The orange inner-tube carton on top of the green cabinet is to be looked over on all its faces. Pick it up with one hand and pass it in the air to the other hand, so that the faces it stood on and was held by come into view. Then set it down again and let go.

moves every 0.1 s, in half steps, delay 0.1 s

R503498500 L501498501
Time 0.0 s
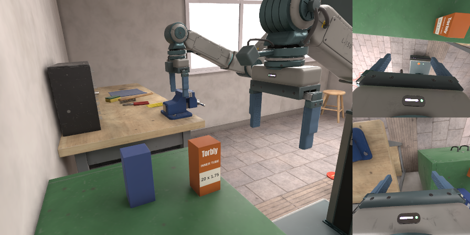C518 R502542452500600500539500408110e580521485 L549542342500600500461500592110e626521374

L492494514500500503500
R503496500 L477488533496500507500
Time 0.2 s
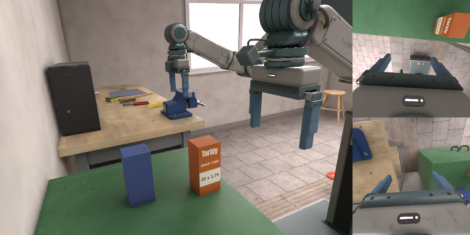C518 R502542452500600500539500408110e580521485 L549542342500600500461500592110e626521374

R501496501 L455480557493498516500
L439476577489498523500
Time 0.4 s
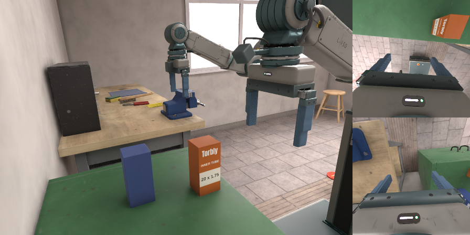C518 R502542452500600500539500408110e580521485 L546541344498600499461500592110e626521376

L426476590488496530500
L419482592486496536500
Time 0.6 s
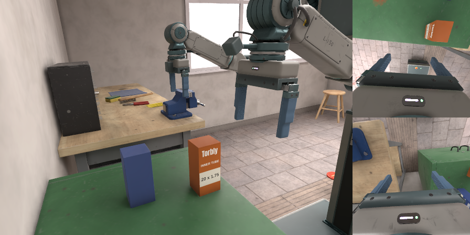C518 R502542452500600500539500408110e580521485 L540539351491599496460500592110e624521381

L419500580484496537500
L423522562484496537500
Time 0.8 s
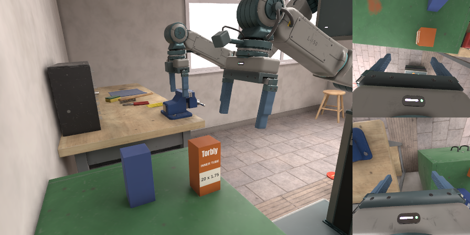C518 R502542452500600500539500408110e580521485 L533538359480598491459500591110e622521389

L438536537487498529500
L460542517
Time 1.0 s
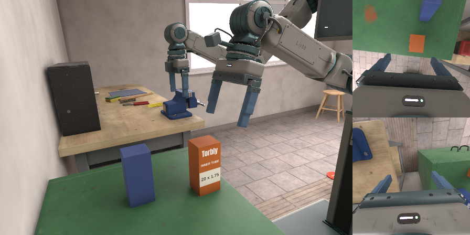C518 R502542452500600500539500408110e580521485 L526540364471595486458500591110e622523396

L477530504
L493518499500500503500
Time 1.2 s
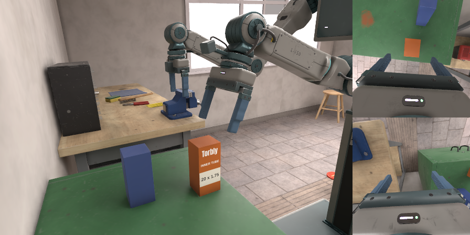C518 R502542452500600500539500408110e580521485 L522544365467593484458501591110e623524399

hold
hold
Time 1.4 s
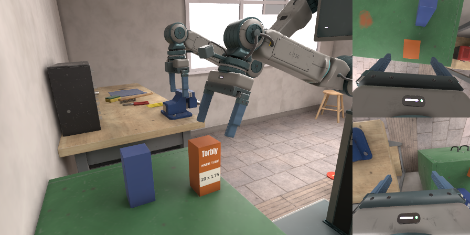C518 R502542452500600500539500408110e580521485 L521546365466593484458500591110e623524399

hold
hold
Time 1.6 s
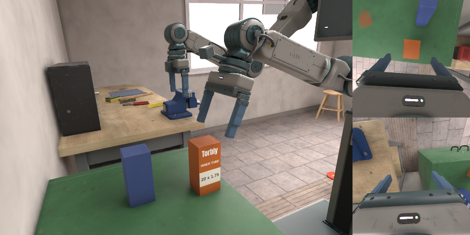C518 R502542452500600500539500408110e580521485 L522546365466593484458500591110e623524399

hold
L504496498
L504494498
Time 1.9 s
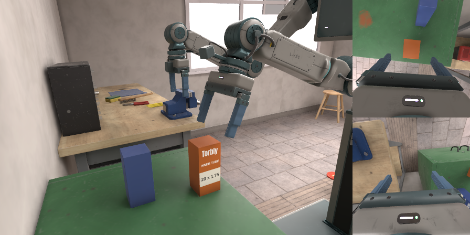C518 R502542452500600500539500408110e580521485 L522546365466593484458500591110e623524399

hold
hold
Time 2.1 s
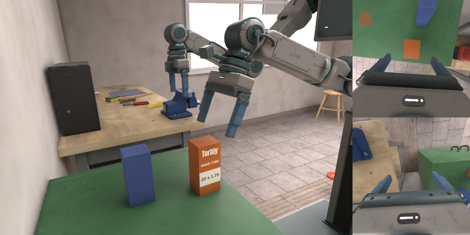C518 R502542452500600500539500408110e580521485 L522546365466593484458500591110e623524399

hold
L497512497500500500474
L491528495
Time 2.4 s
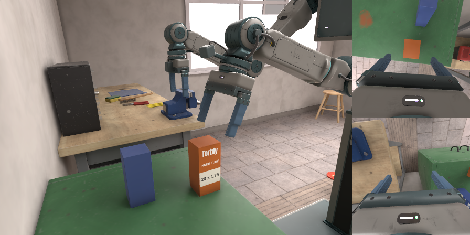C518 R502542452500600500539500408110e580521485 L522545365466593484458500591110e623524399

L484550491
L480560489
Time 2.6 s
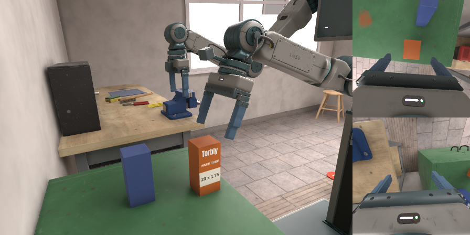C518 R502542452500600500539500408110e580521485 L521548365466593484458500591102e623524398

L478560491
L481552494
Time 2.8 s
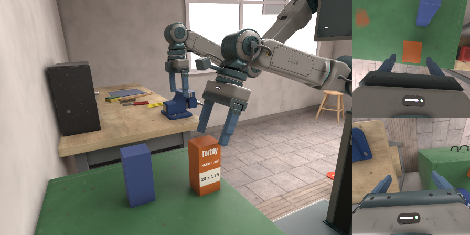C518 R502542452500600500539500408110e580521485 L519553364466593484458500591084e623523397

L487540493
L493528496
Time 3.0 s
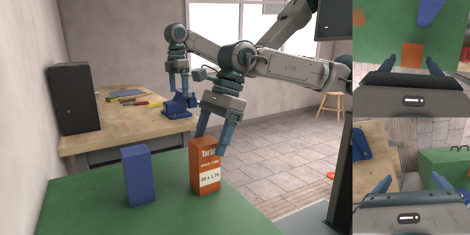C518 R502542452500600500539500408110e580521485 L517558363466593484458500591084e622523396

L497514497
hold
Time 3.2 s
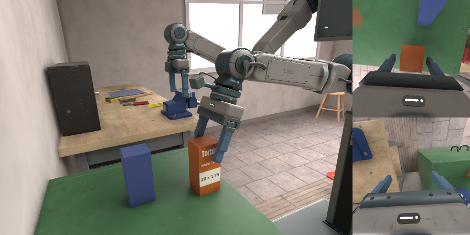C518 R502542452500600500539500408110e580521485 L516561362466593484458500591084e622522395

hold
hold
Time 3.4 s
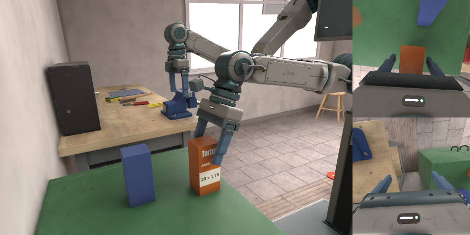C518 R502542452500600500539500408110e580521485 L516562362466593484458500591084e622522395

R503496500500500500472 L503496500500500500464
hold
hold
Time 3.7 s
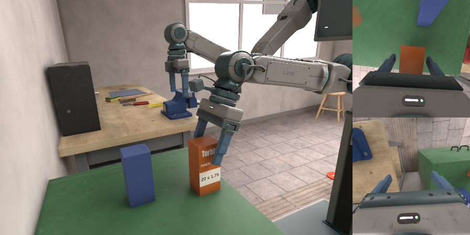C518 R502542452500600500539500408110e580521485 L516562362466593484458500591084e622522395

hold
hold
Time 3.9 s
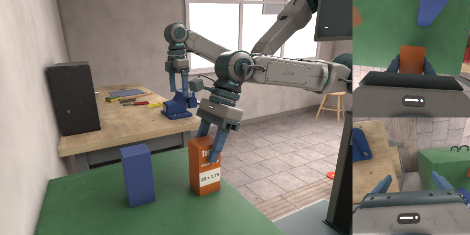C518 R502542452500600500539500408100e580521485 L516562362466593484458500591052e622522395

hold
hold
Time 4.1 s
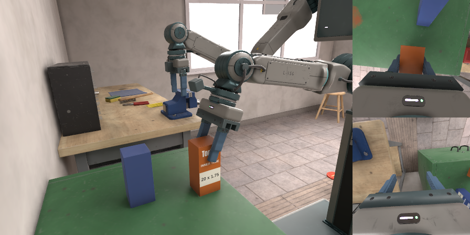C518 R502542452500600500539500408082e580521485 L516562362466593484458500591051e622522395

hold
R500502494494502500500 L503490500
R495508485483506501500 L503478500
R488516469469510501500 L500456503504504504500
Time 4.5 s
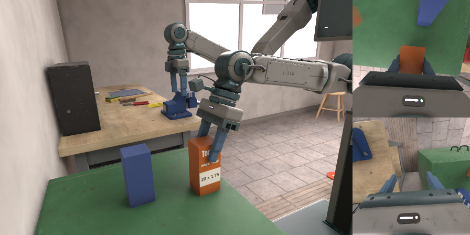C518 R502542452500600499539499408082e580521485 L516562362466593484458500591051e622522395

R482522458458514501500 L497432509512510514500
R476526450449518502500 L492416514521516522500
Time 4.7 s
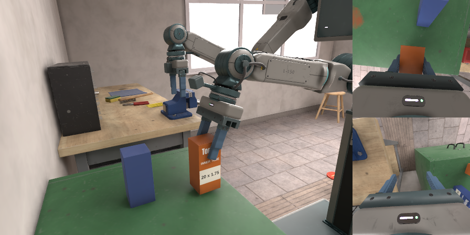C518 R501543450500600492536492407082e579521487 L516559362466593485458499591051e621522395

R474526446443518502500 L489410517528522532500
R474526443442520500500 L485412522534526537500
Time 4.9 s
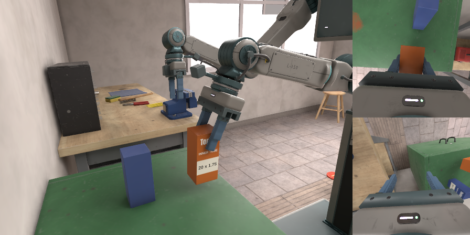C518 R499546445499598478532479408082e579522489 L515553363460591491462492592051e622522394

R471526443441520502500 L484418523537528540500
R471524443441520502500 L482422525539528540500
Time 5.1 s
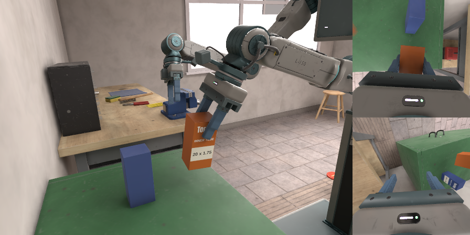C518 R496548441498592462527464411082e579523492 L513545365450587503471480594051e624523391

R471524446441520502500 L482424527539528540500
R471522446441518502500 L482428527540528543500
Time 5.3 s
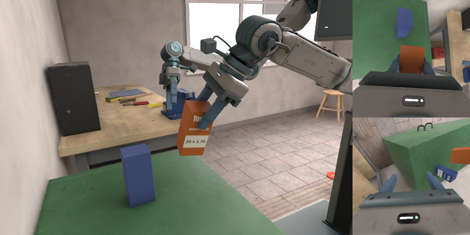C518 R494551436495584447522449417082e580525495 L512539367441579516482467593051e625524387

R470520447443518502500 L484432529540530543500
R473520453446518502500 L484438526537528540500
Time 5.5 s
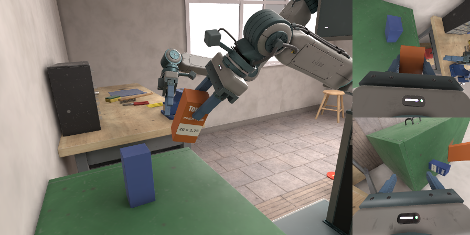C518 R491553431492574433517435426082e581526497 L510533370434569530494455589051e626524383

R476516461455516501500 L485444522531522532500
R484512474468512502500 L491458516522514523500
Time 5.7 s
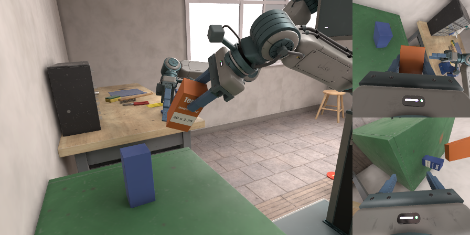C518 R488555426488562423514424437082e581527498 L508528372430556543508446584051e627524380

R491504486482508502500
L502488504
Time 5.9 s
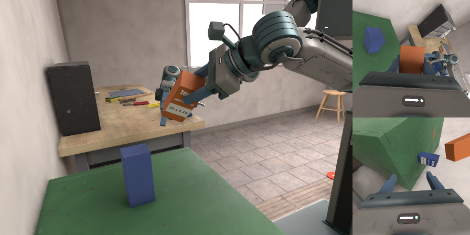C518 R486556423485553417511417445082e581527498 L507524374428547551517441579051e627524378

L503494503
hold
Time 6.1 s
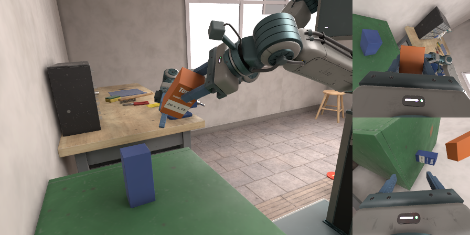C518 R486557423483550415511415448082e582527498 L506523374428545553519439577051e627524378

hold
hold
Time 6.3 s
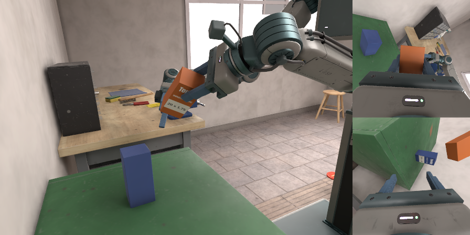C518 R486557423483550415511415448082e582527498 L506523374428545552519439577051e627524378

R503496500
R504494501
R507492501 L503496503
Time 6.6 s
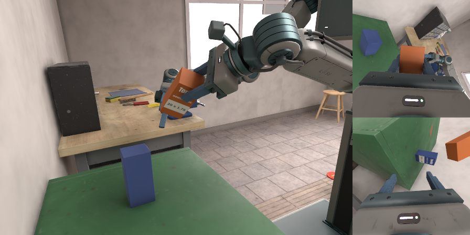C518 R486557423483550415511415448082e582527498 L506523374428545552519439577051e627523378

R507492501
hold
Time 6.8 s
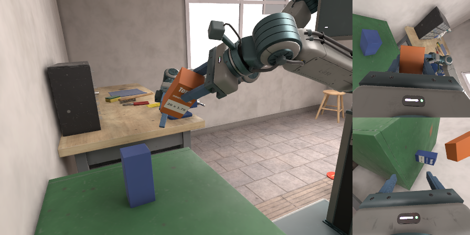C518 R486556423483550415511415448082e582528498 L506523374428545552519439577051e627523378

hold
hold
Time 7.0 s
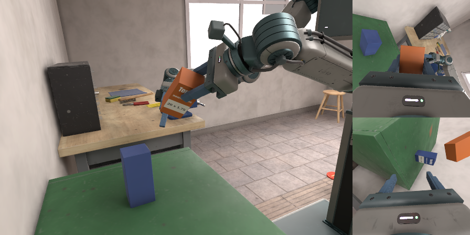C518 R486556423483550415511415448082e582528498 L506523374428545552519440577051e627523378

R511480488500502497500
R519462474500506494500
R530442459501516487500
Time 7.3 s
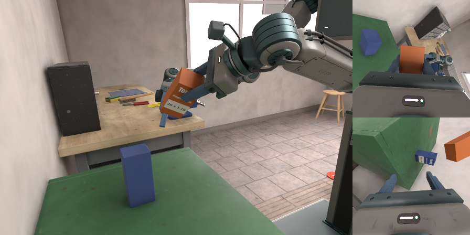C518 R487556422483550415510415448082e582528498 L506523374428545552519439577051e627523378

R535434451502524480500
R536432446502534474500
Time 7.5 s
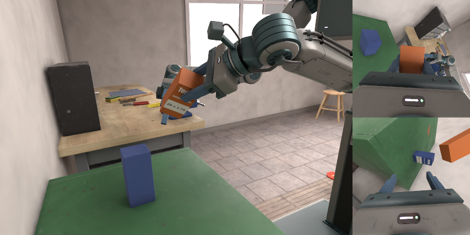C518 R488552419482551416506415447082e584529496 L506523374428545552519439577051e627523378

R532434448503538470500
R531438449503542467500
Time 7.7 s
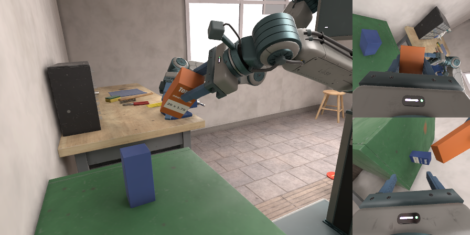C518 R492546415478553418495416447082e587531493 L506523374428545552519439577051e627523378

R530440451503542467500
R530444451503544465500
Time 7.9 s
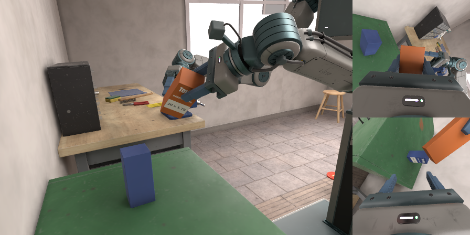C518 R494541410474557422481418447082e590532488 L506523374428545552519439577051e627523378

R527448451503544465500
R525452452502546463500
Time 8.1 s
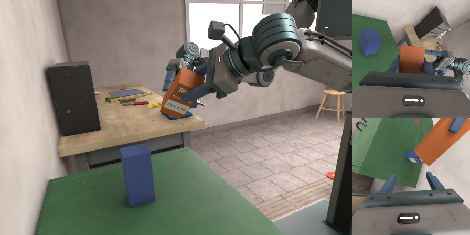C518 R496536406470560426466421449082e592531482 L506523374428545552519439577051e627523378

R524458454503548462500
R521464457503550462500
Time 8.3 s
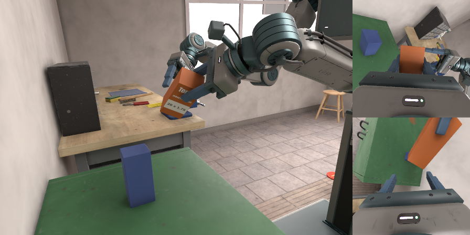C518 R499532402467565431451426454082e593529476 L506523374428545552519439577051e627523378

R520470458504550460500
R517478461504550460500
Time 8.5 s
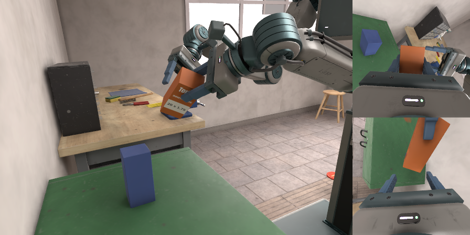C518 R500529398465569437436433462082e594527470 L506523374428545552519439577051e627523378

R513486460504548460500 L503496503
R506504453503540467500
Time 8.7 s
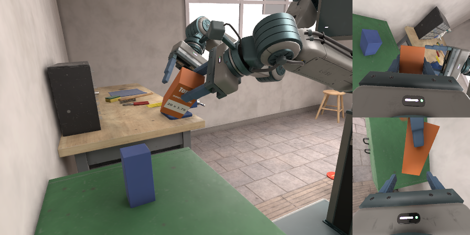C518 R502527394465574443424442471082e595523465 L506523374428545552519439577051e627523378

R498520443502528477500
R491532448
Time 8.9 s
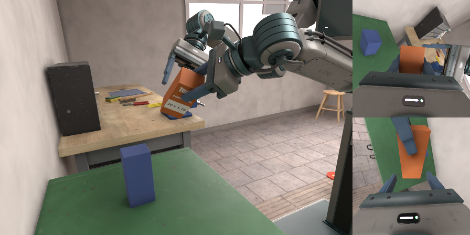C518 R502527390466579449415451482082e594519460 L506523374428545552519439577051e627524378

R489534459
R489530476
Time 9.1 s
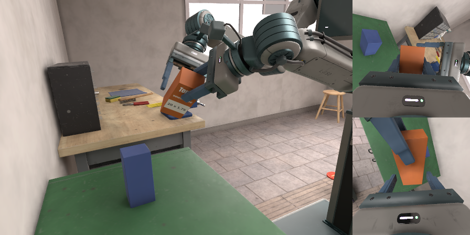C518 R502530385467581451411456486082e593515457 L506523374428545552519439577051e627524378

R493522488
R497510494
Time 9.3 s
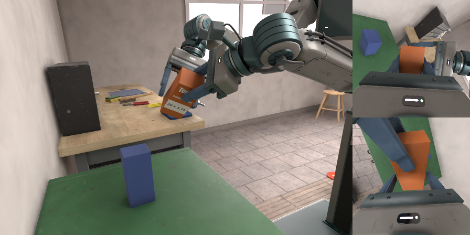C518 R500533382467581452411456487082e592514457 L506523374428545552519439577051e627524378

hold
hold
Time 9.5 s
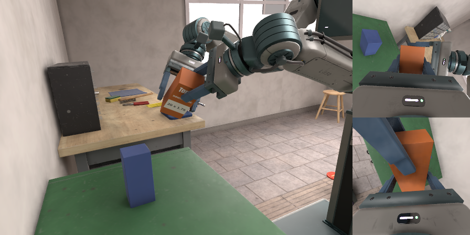C518 R500535381467581452411456487082e592513457 L506523374428545552519439577051e627524378

hold
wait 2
R502498504
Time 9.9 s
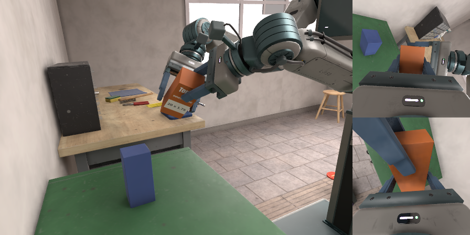C518 R500535381467581451411456487082e592513457 L506523374428545552519439577051e627524378

hold
hold
R502496504
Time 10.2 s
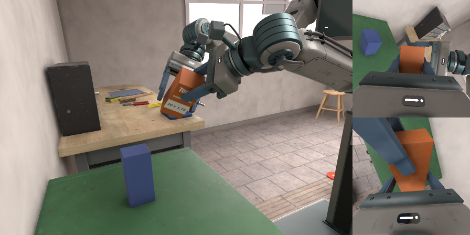C518 R500535381467581451411456487082e592513457 L506523374428545552519439577051e627524378

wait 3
R503496503500500500474
hold
hold
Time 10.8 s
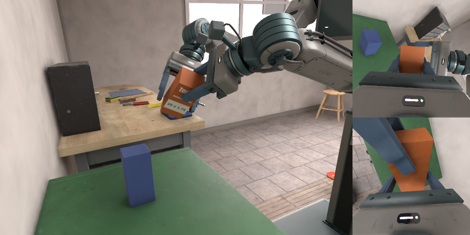C518 R500535381467581451411456487082e591513457 L506523374428545552519439577051e627524378

hold
hold
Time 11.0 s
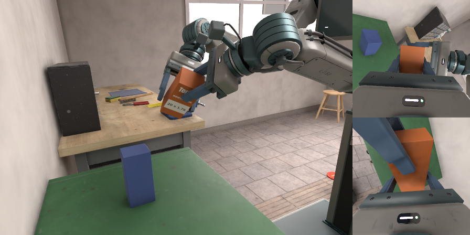C518 R500535381467581451411456487068e591513457 L506523374428545552519439577051e627524378

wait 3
L503496503500500500533
hold
hold
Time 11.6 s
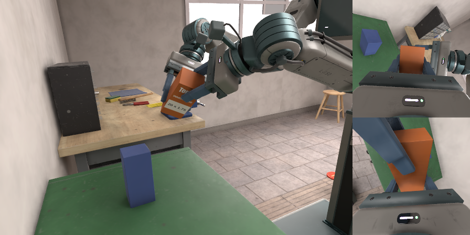C518 R500535381467581451411456487059e591513457 L506523374428545553519439577051e627524378

hold
hold
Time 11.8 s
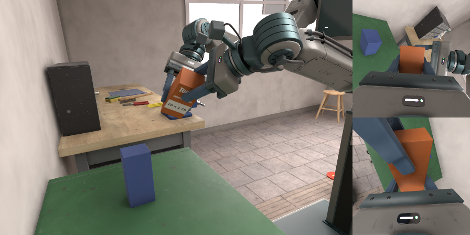C518 R500535381467581451411456487059e591513457 L506523374428545553519439577063e627524378

hold
hold
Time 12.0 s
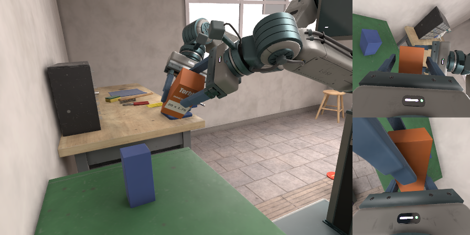C518 R500535381467581452411456487059e591513457 L506523374428545553519439577084e627524378

hold
L514490494
L533478479
L559462457
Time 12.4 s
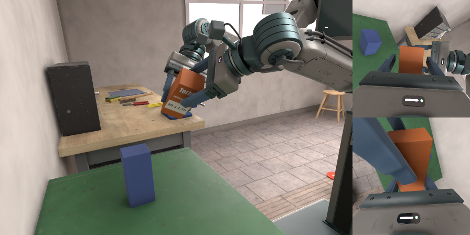C518 R500535381467581452411456487059e591513457 L507523374428545553519439577084e628524378

L582446439
R504508501496504499500 L588450432
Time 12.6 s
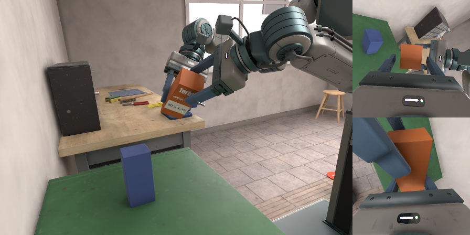C518 R499535381467581451411456487059e591513457 L511520371428545553518439577084e630525376

R506532503487508496500 L580470435
R506558505474516492500 L556490451
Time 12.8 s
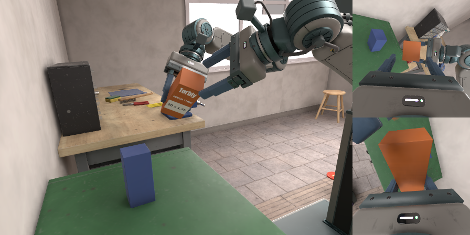C518 R500535381467581451411456487059e592513457 L518515365427545552519439577084e634527370

R504574507460524487500 L530496474
R502576507450528483500 L511498494
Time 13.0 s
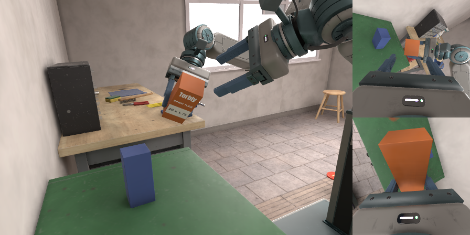C518 R500540381467579448410457493059e593516459 L524514360427545552519439577084e638528366

R502576507444532481500
R503574506441532481500
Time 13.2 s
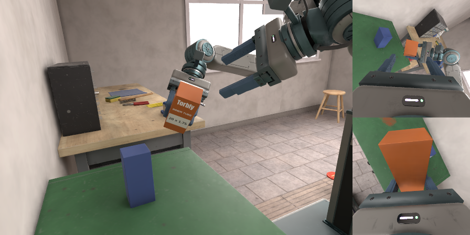C518 R500547381466573440408462506059e595522462 L526515358428545553519439577084e640529365

R503572503441534481500
R504568501441534481500
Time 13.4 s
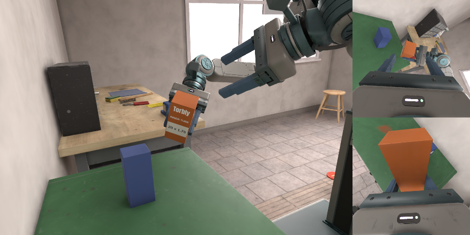C518 R500554382464564432407470521059e598526466 L525515359428545553519439577084e640529365

R501564501443534482500
R500564503450530483500
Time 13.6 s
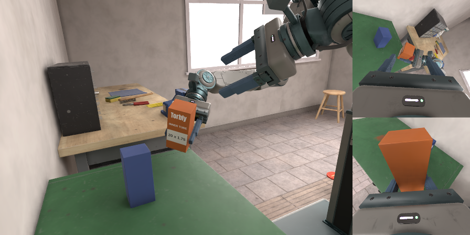C518 R500560382460554426408481535059e600530469 L526514359428545553519439577084e640529365

R499564507464522488500
R499558507479514494500
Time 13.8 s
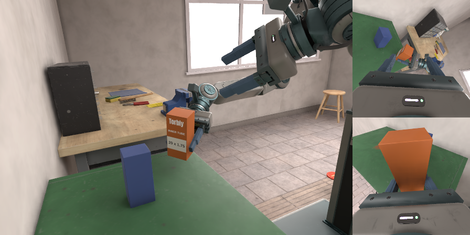C518 R500566381456544422411492546059e602533471 L526514359428545553519439577084e640529365

R502550504
R503536503496502499500
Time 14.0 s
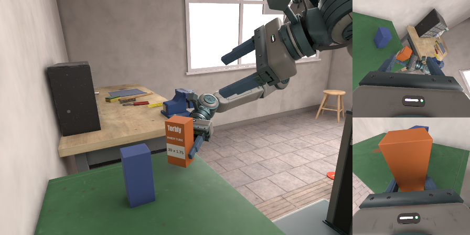C518 R500572382453539421414499550059e602534472 L526515359428545553519439577084e640529365

R503522503
R503512503
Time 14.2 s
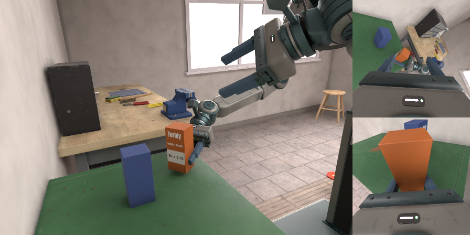C518 R500576382452538421414500551059e601533472 L525515359428545553519439577084e640529365

hold
hold
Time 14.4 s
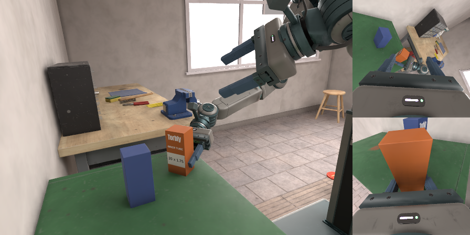C518 R500577382452538420414500551059e600532472 L526514359428545553519439577084e640529365

hold
hold
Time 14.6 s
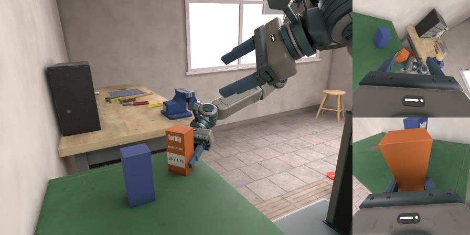C518 R500577382452537420414500551059e600532472 L526514359428545553519439577084e640529365

R503500503501500499531
hold
hold
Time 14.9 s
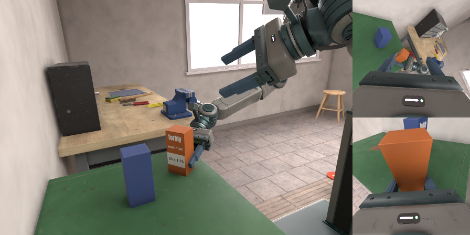C518 R500577382452537420414500551059e600532472 L526514359428545553519439577084e640529365

hold
hold
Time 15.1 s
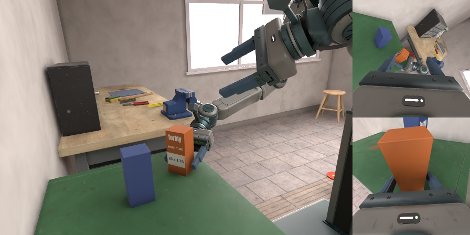C518 R500578382452538421414500551089e600532472 L526515359428545553519439577084e640529365

hold
R507492507
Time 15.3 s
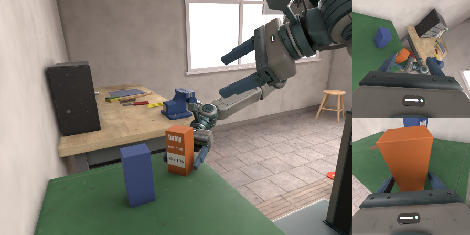C518 R500578382453538421414500551090e600532472 L525515359428545553519439577084e640529365

R512486517
R524480536
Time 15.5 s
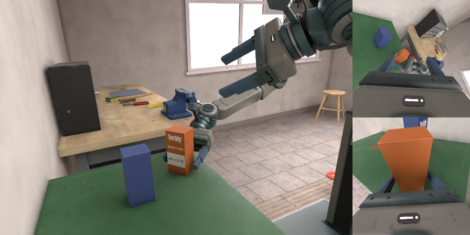C518 R500578382453538421414500551090e600533472 L526514359428545553519439577084e640529365

R536468558
R551458578
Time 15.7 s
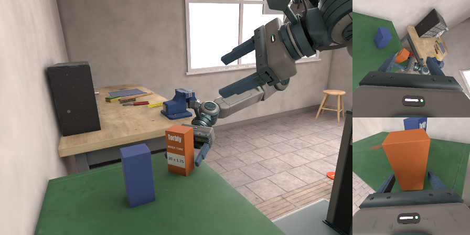C518 R502576385453538421414500551090e603535474 L525515359428545553519439577084e640529365

R558446590
R552440582
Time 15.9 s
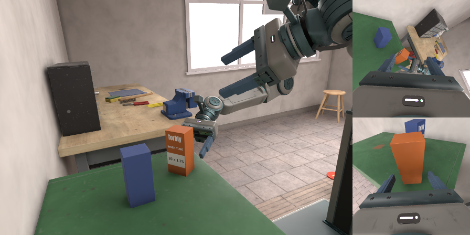C518 R506573392453538421414500551090e610541478 L526515359428545553519439577084e640529365

R537434560
R519444532
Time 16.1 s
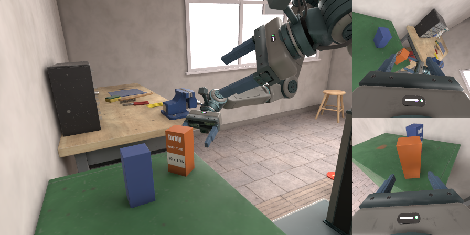C518 R510568399452538421414500551090e617546483 L526514359428545553519439577084e640529365

R507464512
hold
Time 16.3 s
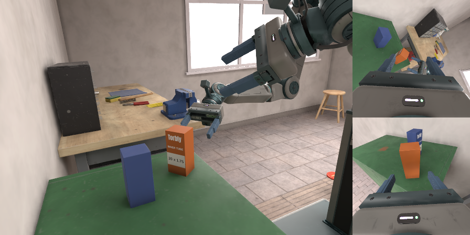C518 R512563402452538421414500551090e620548485 L526514359428545553519439577084e640529365

hold
hold
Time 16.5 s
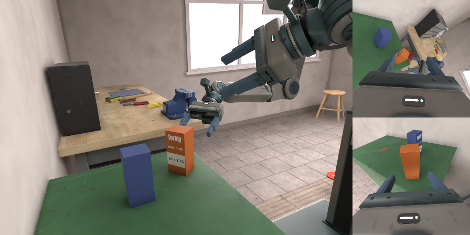C518 R512562402453538421414500551090e620548485 L525515359428545553519439577084e640529365

hold
hold
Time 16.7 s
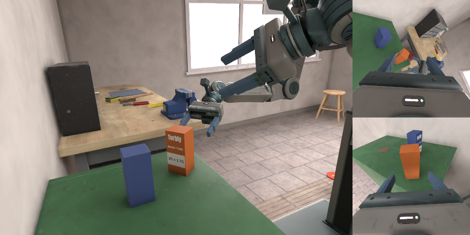C518 R512562402453538421414500551090e620548485 L525514359428545553519439577084e640529365

hold
hold
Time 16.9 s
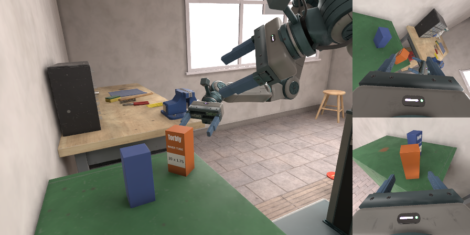C518 R512562402453538421414500551090e620548485 L526514359428545553519439577084e640529365

hold
hold
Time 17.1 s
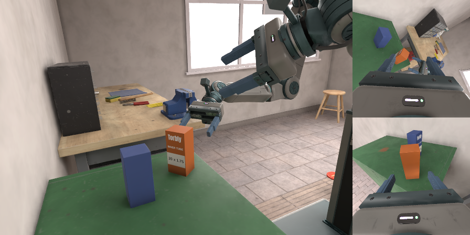C518 R512562402453538421414500551090e620548485 L526515359428545553519439577084e640529365

hold
hold
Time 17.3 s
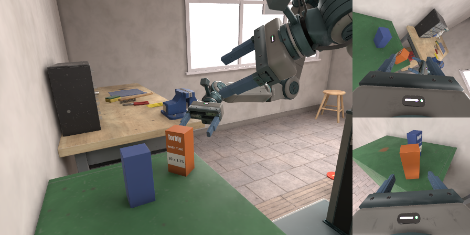C518 R512562402453538421414500551090e620548485 L526515359428545553519439577084e640529365

hold
hold
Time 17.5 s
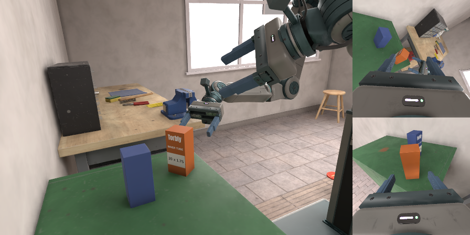C518 R512562402453538421414500551090e620548485 L526514359428545553519439577084e640529365

done
